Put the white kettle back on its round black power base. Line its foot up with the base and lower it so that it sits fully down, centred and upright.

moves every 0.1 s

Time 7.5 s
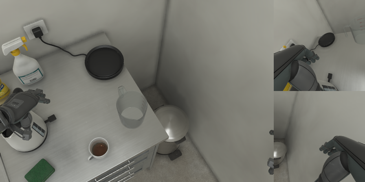C564 R620732307500600500527500596114t518487647i525624648m505625649r485625645l467623622e624744231 L417724333500600500473500404114t518513647i525376648m505376649r485375645l467377622e353650246

R501499498 L500498498
L500498498t500502500i500497499m500499500
Lt500510496i500488495m500493497r500497498l500499499
Lt499519490i500478486m500484490r500492495l499493496
Lt500525483i500475480m500473481r500481488l498484488
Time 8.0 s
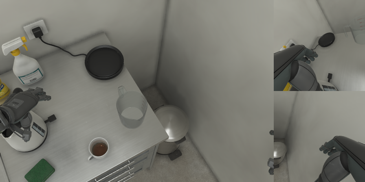C564 R620732307500600500527500596114t518487647i525624648m505625649r485625645l467623622e624744231 L417724333500600500473500404114t517527641i525361641m505365643r485370641l467375621e353650246

Lt501521484m500477481r500472480l498479483
Lt500513488i500492491r500480484l498481482
Lt497505494i500496495m500495494
Lt499502497r500497496l499494493
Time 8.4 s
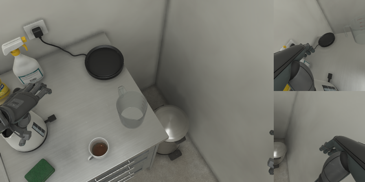C564 R620732307500600500527500596114t518487647i525624648m505625649r485625645l467623622e624744231 L417724333500600500473500404114t516543626i525347626m505346627r485346624l465355604e353650246

Ll499496495
L501498500501498499500l499496495
L501498503502496498500l499496495
L503498509505492496500l499497496
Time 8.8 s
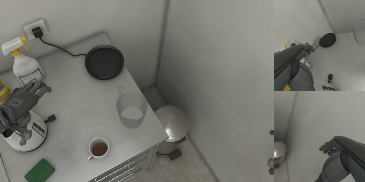C564 R620732307500600500527500596114t518487647i525624648m505625649r485625645l467623622e624744231 L418724334502600501476501403114t517544625i525346625m505345626r485345622l463351599e353651246

L503499514507488494500
L504499518509484491500
L505499521510483490500
L505499521510482490500
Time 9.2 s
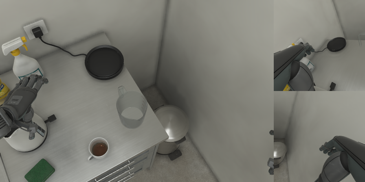C564 R620732307500600500527500596114t518487647i525624648m505625649r485625645l467623622e624744231 L419724341511599512494513401114t517544625i525346625m505345626r485345622l463350598e353663245

L505498521510482490500
R501500499 L504498520510482490500
L504497520511482490500
L504498519511482490500
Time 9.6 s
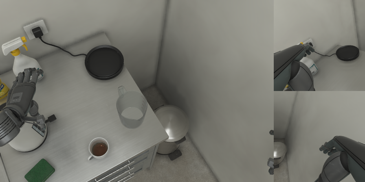C564 R620732307500600500527500596114t518487647i525624648m505625649r485625645l467623622e624744231 L421724350518594527518524405114t517544625i525346625m505345626r485345622l463350598e356680246

L504498518511482489500
L504498518511482489500
L504498517511482489500
L504497516510482489500
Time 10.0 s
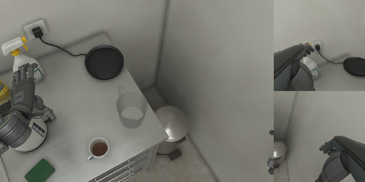C564 R620732307500600500527500596114t518487647i525624648m505625649r485625645l467623622e623744231 L422723357523587543542531415114t517544625i525346625m505345626r485345622l463350598e362698248

L504497516510482489500
L503497515510482489500
L503498515510482490500
L503497514510482490500
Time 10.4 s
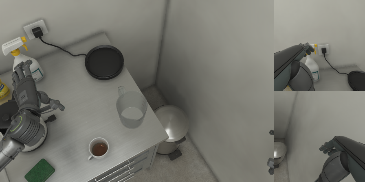C564 R620732307500600500527500596114t518487647i525624648m505625649r485625645l467623622e623744231 L423722364523578558563533430114t517544625i525346625m505345626r485345622l463350598e371714251

L503497513510482490500
L504497512510482489500
L504497512510482489500
L504496512510482489500
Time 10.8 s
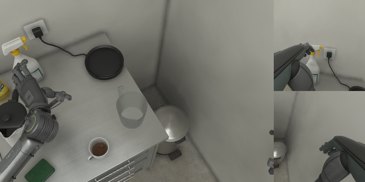C564 R620732307500600500527500596114t518487647i525624648m505625649r485625645l467623622e623744231 L423721369519568571581531450114t517544625i525346625m505345626r485345622l463350598e385728255

L504496512510481490500
L504496511510481490500
L504497511510481490500
L504497510510481490500
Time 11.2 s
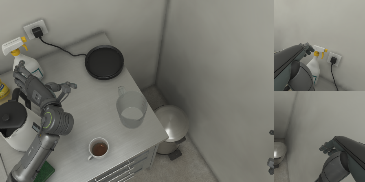C564 R620732307500600500527500596114t518487647i525624648m505625649r485625645l467623622e623744231 L424719374509557582593524473114t517544625i525346625m505345626r485345622l463350598e400738261

L504498509510481490500
L505498508510481491500
L505499508509481491500
L504500507509480491500
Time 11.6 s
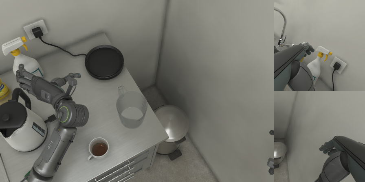C564 R620732307500600500527500596114t518487647i525624648m505625649r485625645l467623622e623744231 L425719378495547588599515497114t517544625i525346625m505345626r485345622l463350598e416744266

L503501506509480491500
L502503504510480492500
L502504503510480492500
L501504502510480493500
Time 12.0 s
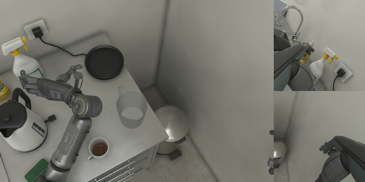C564 R620732307500600500527500596114t518487647i525624648m505625649r485625645l467623622e623744231 L424720380478538590597503523114t517544625i525346625m505345626r485345622l463350598e430746272

L501505502510480493500
L500506501510480494500
L500507501510480494500
L499508500510480495500
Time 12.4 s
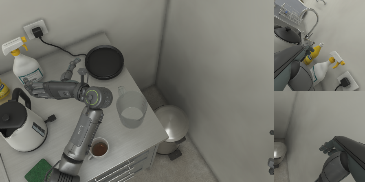C564 R620732307500600500527500596114t518487647i525624648m505625649r485625645l467623622e623744231 L423722381459529586589492545114t517544625i525346625m505345626r485345622l463350598e440745277

L499509499510480495500
L499509498510480496500
L499508498510481497500
L500506498508485497500
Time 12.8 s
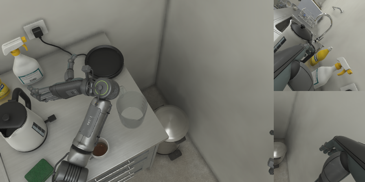C564 R620732307500600500527500596114t518487647i525624648m505625649r485625645l467623622e623744231 L422725380440521578575482563114t517544625i525346625m505345626r485345622l463350598e447742283

L500505498506489498500
L500502498503494499500
hold
L500499498500499500500
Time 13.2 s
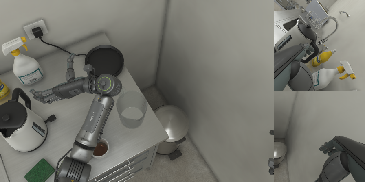C564 R620732307500600500527500596114t518487647i525624648m505625649r485625645l467623622e623744231 L422726380435519573570478568114t517544625i525346625m505345626r485345622l463350598e449740286

hold
L500499499
R500499499
L497501499
L492505498501501499500
L487509497500501499500
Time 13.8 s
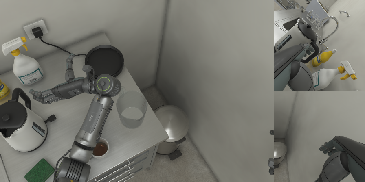C564 R620732307500600500527500596114t518487647i525624648m505625649r485625645l467623622e623744231 L421727380435519574570477568114t517544625i525346625m505345626r485345622l463350598e449740286

L485510497
L480513495
L474518493498500500500
L469520495497500500500
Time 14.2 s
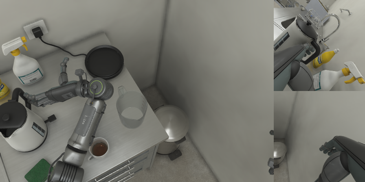C564 R620732307500600500527500596114t518487647i525624648m505625649r485625645l467623622e623744231 L413733378435520574570478568114t517544625i525346625m505345626r485345622l463350598e443741283

L469520500497500500500
L472517505497500500500
L475515508497500500500
L477513509496500499500
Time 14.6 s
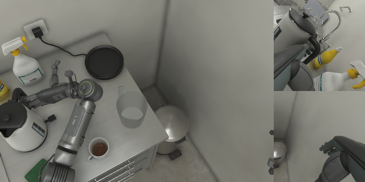C564 R620732307500600500527500596114t518487647i525624648m505625649r485625645l467623622e623744231 L403740380435523573570481568114t517544625i525346625m505345626r485345622l463350598e436741282

L477511508496500499500
L475510506496500499500
L472510502496500500500
L471509498496500500500
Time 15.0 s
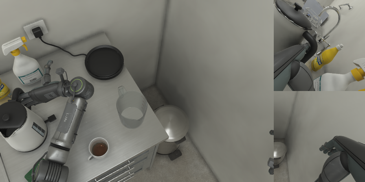C564 R620732307500600500527500596114t518487647i525624648m505625649r485625645l467623622e623744231 L394744383435526572570484569114t517544625i525346625m505345626r485345622l463350598e431738283

L472509496496501500500
L477506494497500500500
L483504494497500500500
L491501495
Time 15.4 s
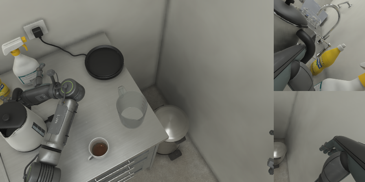C564 R620732307500600500527500596114t518487647i525624648m505625649r485625645l467623622e623744231 L386747381436529571570486570114t517544625i525346625m505345626r485345622l463350598e425738281

L496500497
hold
Li500500501r500501501
Lt501496503i500504504m500504504r500504504l501503504
Lt501493507i500507507m500508507r500508507l502506507
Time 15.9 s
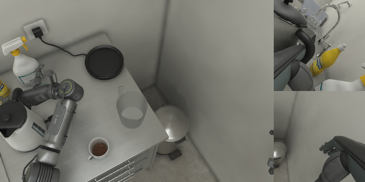C564 R620732307500600500527500596114t518487647i525624648m505625649r485625645l467623622e623744231 L386747381436530571570487570114t517543626i525346626m505346627r485346623l463351599e424737281

Lt500490510i500510510m500510510r500510509l503508510
Lt500489509i500511510m500511510r500511509l502509510
Lt500489507i500512509m500511509r500511509l502509509
Lt500491505i500509506m500511508r500511508l501509508
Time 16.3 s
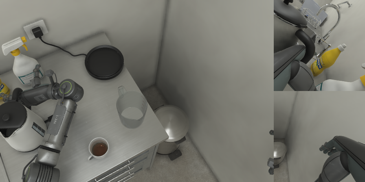C564 R620732307500600500527500596114t518487647i525624648m505625649r485625645l467623622e623744231 L386747381436529571570487570114t518530637i525359638m505359639r485359635l466362611e424738281

Li500499498m500511507r500511508l500510508
Lt500496502m500506503r500505503l500505504
Lt500498502i500495497m500505503r500504502l500505503
Lt500497502i500498499
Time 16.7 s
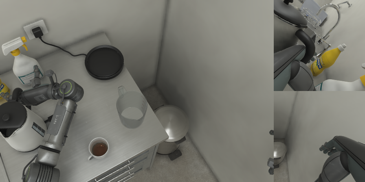C564 R620732307500600500527500596114t518487647i525624648m505625649r485625645l467623622e623744231 L386747381436529571570487570114t518523641i525359637m505369645r485368641l467370618e424738281

Lt500495503i500499499
Lt500497500i500504502m500501500r500500501l500499500
Lt500501498r500499500
Lt500500499i500507505m500505502r500501501l500501501
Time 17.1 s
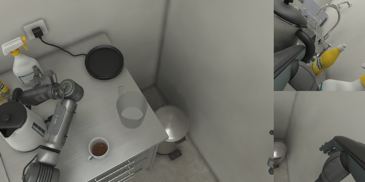C564 R620732307500600500527500596114t518487647i525624648m505625649r485625645l467623622e623744231 L386747381436529571570487570114t518519642i525361638m505371646r485369642l467371618e424738281

Lt500498500r500504502l500504503
Lt500497501
Lt500497501i500502501l500503502
Li500502501m500501500r500502501
Lt500498501i500502501m500502500r500502501
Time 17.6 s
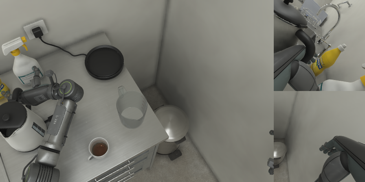C564 R620732307500600500527500596114t518487647i525624648m505625649r485625645l467623622e623744231 L386747381436529571570487570114t518516643i525366642m505376649r485374644l467375621e424738281

Li500502501m500502501l500502501
Li500502501
Lt500499501r500501500l500501500
Li500501501m500501500l500498499
hold
Lt500499501i500501501m500501500r500501500l500498499
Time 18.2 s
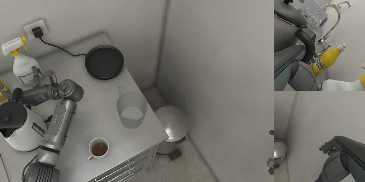C564 R620732307500600500527500596114t518487647i525624648m505625649r485625645l467623622e623744231 L386747381436529571571487570114t517515644i525368643m505378649r485376645l466375621e424738281

Lt500503500i500505503m500492497r500494497l500497498
Li500505503
Li501504503r500495498l500497498
hold
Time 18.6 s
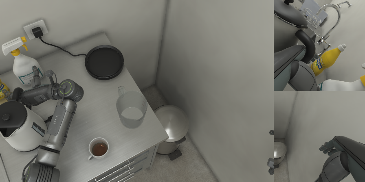C564 R620732307500600500527500596114t518487647i525624648m505625649r485625645l467623622e623744231 L386747381436529571571487570114t517517644i525372646m505371647r485370642l467373620e424738281

hold
hold
L503498500500501500500
L505498500499502500500
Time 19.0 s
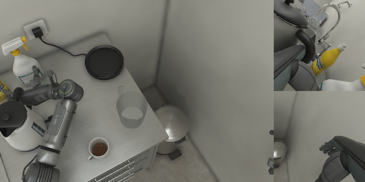C564 R620732307500600500527500596114t518487647i525624648m505625649r485625645l467623622e623744231 L386747381436529571571486569114t517518644i525372647m505370646r485370642l467373620e424738281

L505498500498502501500i500499500
L504498498495500501500
L503498496492499503500
L503496495488498504500i499500500
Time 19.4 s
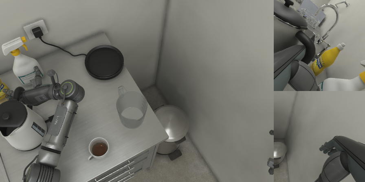C564 R620732307500600500527500596114t518487647i525624648m505625649r485625645l467623622e623744231 L387747381436532570572490569114t517518644i525371646m505370646r485370642l467373620e425738281

L502494495485497505500i499500499
L500490495482497506500i500499499
L499485495481497506500i501500499
L499482495481497506500
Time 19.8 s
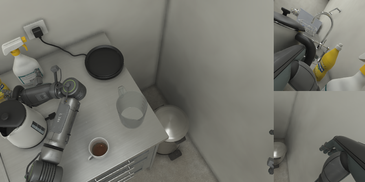C564 R620732307500600500527500596114t518487647i525624648m505625649r485625645l467623622e623744231 L387747379432539562570508571114t517518644i524371645m505370646r485370642l467373620e427737283

L499480495484497505500
L498479495485497505500r499496498
L500479495488498503500i502502501r499495498
L500481496490499502500i503502501r499494497
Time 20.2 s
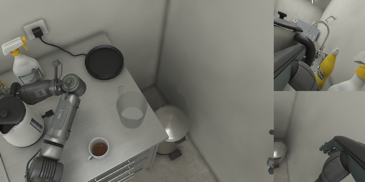C564 R619732307500600500527500596114t518487647i525624648m505625649r485625645l467623622e624744231 L386741378428541555567520572114t517518644i523369644m505370646r486374644l467374620e427735285

L501484497r499493497
L501487498i503503502r499492497l499497498
Li504503502
Li504504502r498492497l498497498
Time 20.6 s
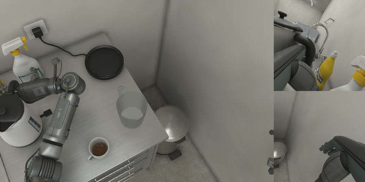C564 R619732307500600500527500596114t518487647i525624648m505625649r485625645l467623622e624744231 L385738378427541555566522572114t517518644i524369645m505370646r486372643l467373620e427735286

L502495498r498492496l499499499
Li503505502
Ll499498498
Lr497492496l499497498
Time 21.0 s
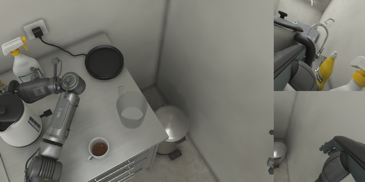C564 R619732307500600500527500596114t518487647i525624648m505625649r485625645l467623622e624744231 L385738378427541555566522572114t517518644i525370645m505370646r486372643l467375621e427735286

L505495499493501498500i504504502r497491496l499498499
L508495501493503498500l500498499
L516494505492507497500r496491496
L523493508492511497500l500498499
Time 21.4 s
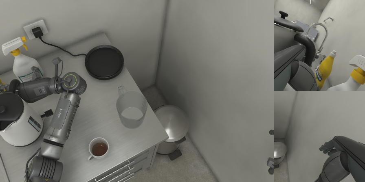C564 R619732307500600500527500596114t518487647i525624648m505625649r485625645l467623622e624744231 L388738379429542557569521570114t517518644i525370646m505370646r486371642l467373620e427735285

L531492511492515497500
L536491513493517497500
L540491513493519498500i503505502r495491496
L541491513493520498500
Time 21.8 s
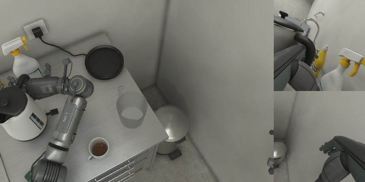C564 R620732307500600500527500596114t518487647i525624648m505625649r485625645l467623622e624744230 L399737385443544569581519555114t517518644i525371646m505370646r486370642l467373620e431738283

L541491511493521499500
L541491509493521500500
L540491507493521501500r494492496
L539491506493521502500
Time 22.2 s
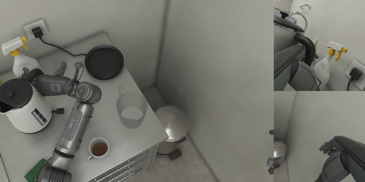C564 R620732307500600500527500596114t518487647i525624648m505625649r485625645l467623622e623744231 L414735390462546580592519533114t517518644i525371646m505370646r486370642l467373620e434743278

L539491505494521502500
L538490503494521503500
L537491501494521503500
L536491500494521503500i504504501r494492495
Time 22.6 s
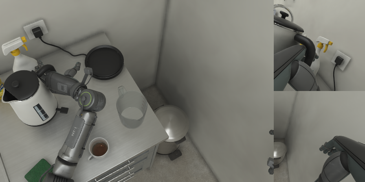C564 R620732307500600500527500596114t518487647i525624648m505625649r485625645l467623622e623744231 L428734392483546587598519509114t517518644i525371646m505370646r486370642l467373620e435746273

L535491499495521503500
L533491498495521504500i504503501
L532491497495522504500r493492496
L531491495495522505500
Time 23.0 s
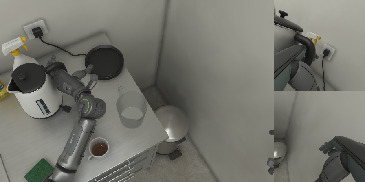C564 R620732307500600500527500596114t518487647i525624648m505625649r485625645l467623622e623744231 L441733393505546589597519485114t517518644i525371645m505370646r486370641l467373620e434749268

L530491494495521505500
L529490493496521505500i504503502
L527491493496521505500r493492497
L526491492497522506500
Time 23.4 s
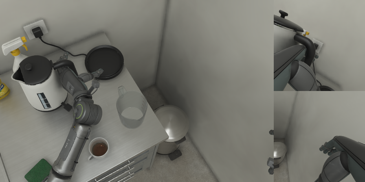C564 R620732307500600500527500596114t518487647i525624648m505625649r485625645l467623622e623744231 L452731392527546585590518462114t517518644i525369645m505370646r486370641l467373620e430750265

L524491491497522506500i504505502
L523492490497521506500
L521492490497521506500i504505502
L520492490498521507500r492493497
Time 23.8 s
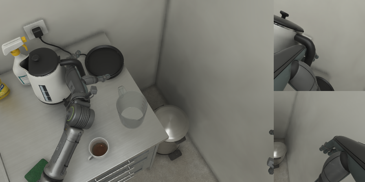C564 R619732307500600500527500596114t518487647i525624648m505625649r485625645l467623622e623744231 L461730389547546576578518440114t517518644i525371646m505370646r486369642l467373620e423749262

L518492490499521507500
L517492490499521507500r492494497
L516493490499521507500i504505501
L515493490499522507500
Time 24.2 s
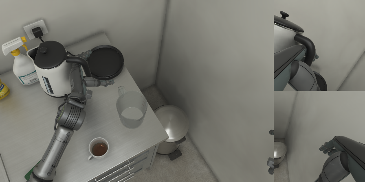C564 R620732307500600500527500596114t518487647i525624648m505625649r485625645l467623622e623744231 L468730386564545562561519423114t517518644i525372646m505370646r485370642l467373620e415746261

L514494490500522507500r493493496
L513495491500521507500r493493496
L512496492501521507500i504502502
L511496492501521507500
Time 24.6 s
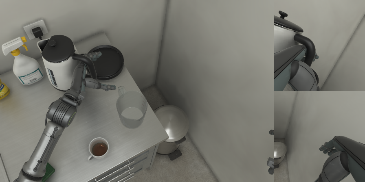C564 R620732307500600500527500596114t518487647i525624648m505625649r485625645l467623622e623744231 L473730383577546544540518410114t517518644i525372645m505370646r485371642l467373620e407742262

L511497493502521507500i505503502
L510498494502521507500r493491496
L510499495502521506500
L510500497503521506500
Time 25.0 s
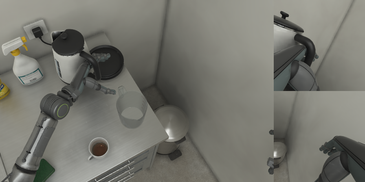C564 R620732307500600500527500596114t518487647i525624648m505625649r485625645l467623622e623744231 L477732380586546523516518403114t517518644i525371646m505370646r485370642l467373620e404738266

L510502498503521506500
L510503499504521506500r493492495
L511504501504521506500
L511505502505521506500
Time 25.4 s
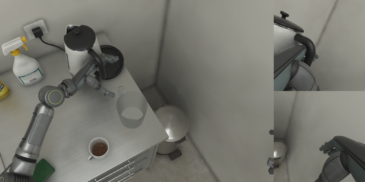C564 R620732307500600500527500596114t518487647i525624648m505625649r485625645l467623622e623744231 L481735380589545501492518402114t517518644i525371646m505370646r485371642l467373620e406734273

L511506504505520505500r493490496
L511507505505519505500
L510506505506517505500i505505502
L509505505506515505500
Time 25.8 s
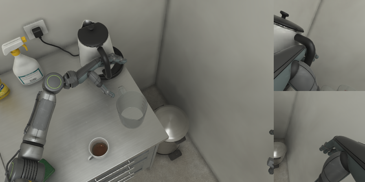C564 R620732307500600500527500596114t518487647i525624648m505625649r485625645l467623622e623744230 L485739381587545480469518407114t517518644i525371646m505370646r485369642l467373620e414730284

L507503503507511505500
L504501502507508505500
L502498500
hold
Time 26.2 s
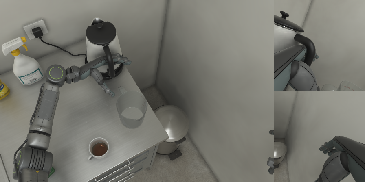C564 R620732307500600500527500596114t518487647i525624648m505625649r485625645l467623622e623744230 L486742382584545470458518411114t517518644i525371646m505370646r485369642l467373620e420726291

hold
Li505505501r492493496
hold
Li505504501
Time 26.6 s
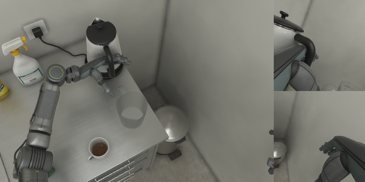C564 R620732307500600500527500596114t518487647i525624648m505625649r485625645l467623622e623744230 L486742382584545470458518411114t517518644i525373646m505370646r485370642l467373620e420726291

L500496498
L498497497507500503500i505502501
L497499496508500502500i505502502r493492496
L496503496509500502500
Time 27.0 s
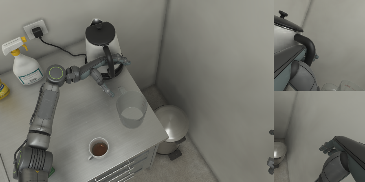C564 R620732307500600500527500596114t518487647i525624648m505625649r485625645l467623622e623744230 L486743382584545470458519411114t517518644i525371645m505370646r485370642l467373620e420726291

L496507496509500502500i505503502
L498508497
L499507497i505505502
L500504498505500503500
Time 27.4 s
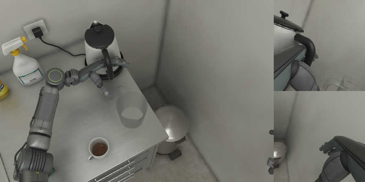C564 R620732307500600500527500596114t518487647i525624648m505625649r485625645l467623622e623744231 L485747381585544471459521411114t517518644i525370645m505370646r485370642l467373620e420727290

L500502498503500502500i505505502
L500501499502500501500i505505502
L500500498502500501500r492492497
L500501498
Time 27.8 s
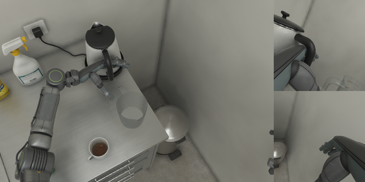C564 R620732307500600500527500596114t518487647i525624648m505625649r485625645l467623622e623744230 L485747381585542470459519411114t517518644i526371646m505370646r485369642l467373620e421727291

L500501498503500502500
Lr493495497
Li503504501r493496497
Li502504501r493496498
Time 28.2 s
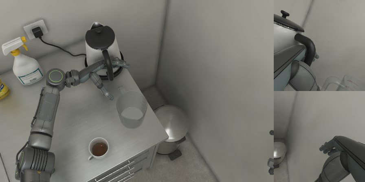C564 R620732307500600500527500596114t518487647i525624648m505625649r485625645l467623622e623744231 L485748381585543470459519411114t517518644i527372646m505370646r485368642l467373620e421727291

L500500499501500500500r493496498
L501501497498500498500r494496498
L501501496494500496500i501502501
L502499494491500494500
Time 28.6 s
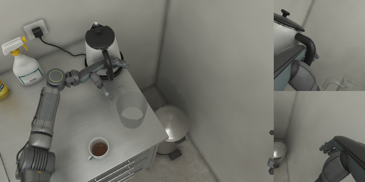C564 R620732307500600500527500596114t518487647i525624648m505625649r485625645l467623622e623744231 L485748381586541469459517411114t517518644i527373646m505370646r482367641l467373620e422727292

L503496494489500492500i500501501r497498499
L503492493488500491500r498501500l500498499
L504490492487500491500t500503498i499496498m500497498r500500499
L503489492486500491500t500507496i498492495m500494496r502498498l500493495
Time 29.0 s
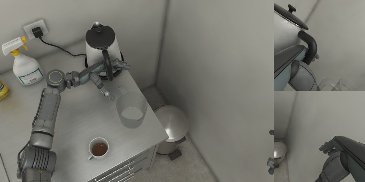C564 R620732307500600500527500596114t518487647i525624648m505625649r485625645l467623622e623744231 L486746380589528463460509409114t517518644i527372646m505370646r479365640l466372619e422727292

L503489493486500491500t500509494i498486491m500491493r503497497l501495496
L503488494487500491500t504512494i499485489m500489492r503497497l501492493
L500489494489500493500t499512493i499484486m500489491r502493494l500490491
L494492490492500495500t499510491i500489489m500489491r502488491l498488489
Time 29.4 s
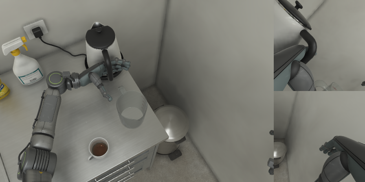C564 R620732307500600500527500596114t518487647i525624648m505625649r485625645l467623622e623744231 L487741378591512460460498408114t520531637i525355634m505357637r483361635l467363612e423728291

L485494487t498511489i500491492m500490491r502485487l498490490
L478495484t500508491i500494495m500491492l498494493
L473495485r501493493l498495493
L472496488i500499499
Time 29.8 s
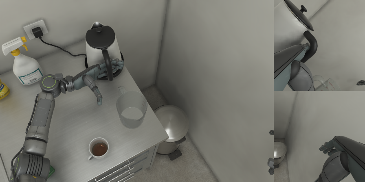C564 R620732307500600500527500596114t518487647i525624648m505625649r485625645l467623622e623744231 L480740373591509460460496408114t518543626i525346625m505346627r485346623l464354602e416729286

L472496493r500499499
L473497498
L473496500l499497496
L473496498
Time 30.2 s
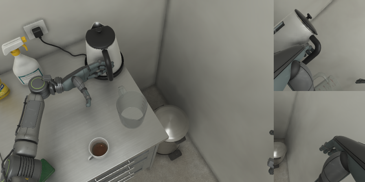C564 R620732307500600500527500596114t518487647i525624648m505625649r485625645l467623622e623744231 L470739372591509460460496408114t518543625i525346625m505345626r485345621l464353601e411727285

L472495493
L469496485
L468494478
L469491473
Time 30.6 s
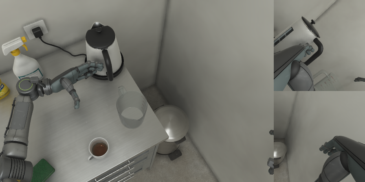C564 R620732307500600500527500596114t518487647i525624648m505625649r485625645l467623622e623744231 L460738369591509460460496408114t518543625i525346625m505345626r485345621l464352600e404725282

L471485468
L474479464
L478473461
L483471461
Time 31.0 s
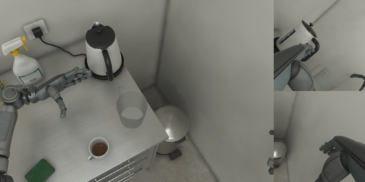C564 R620732307500600500527500596114t518487647i525624648m505625649r485625645l467623622e623744231 L450732357591509460460496408114t518543625i525346625m505345626r485345621l464352600e390723270

L487472465
L491477473
L495484481
hold
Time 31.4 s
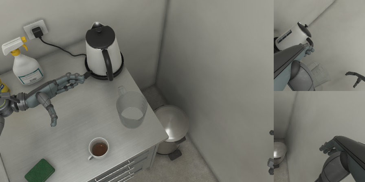C564 R620732307500600500527500596114t518487647i525624648m505625649r485625645l467623622e624744231 L446724347591509460460496408114t518543625i525346625m505345626r485345621l464352600e379719260

L500496495
hold
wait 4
L501498498
L502497497
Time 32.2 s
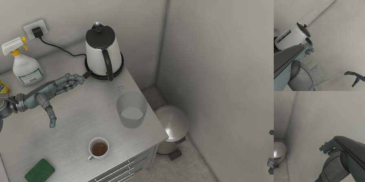C564 R620732307500600500527500596114t518487647i525624648m505625649r485625645l467623622e623744231 L446723346591509460460496408114t518543625i525346625m505345626r485345621l464352600e379718259

hold
L501498498
hold
hold
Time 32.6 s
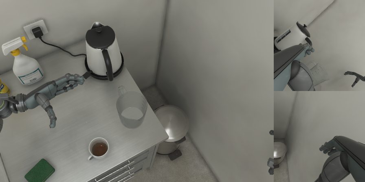C564 R620732307500600500527500596114t518487647i525624648m505625649r485625645l467623622e623744231 L446723346591509460460496408114t518543625i525346625m505345626r485345621l464352600e378718259

hold
hold
hold
hold
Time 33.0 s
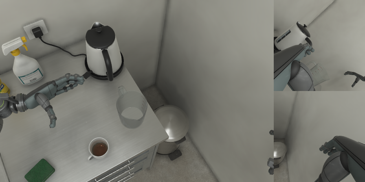C564 R620732307500600500527500596114t518487647i525624648m505625649r485625645l467623622e623744231 L446723346591509460460496408114t518543625i525346625m505345626r485345621l464352600e378718259

hold
hold
hold
hold
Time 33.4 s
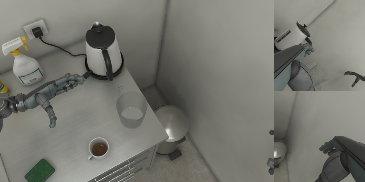C564 R620732307500600500527500596114t518487647i525624648m505625649r485625645l467623622e623744231 L446723346591509460460496408114t518543625i525346625m505345626r485345621l464352600e378718259

done
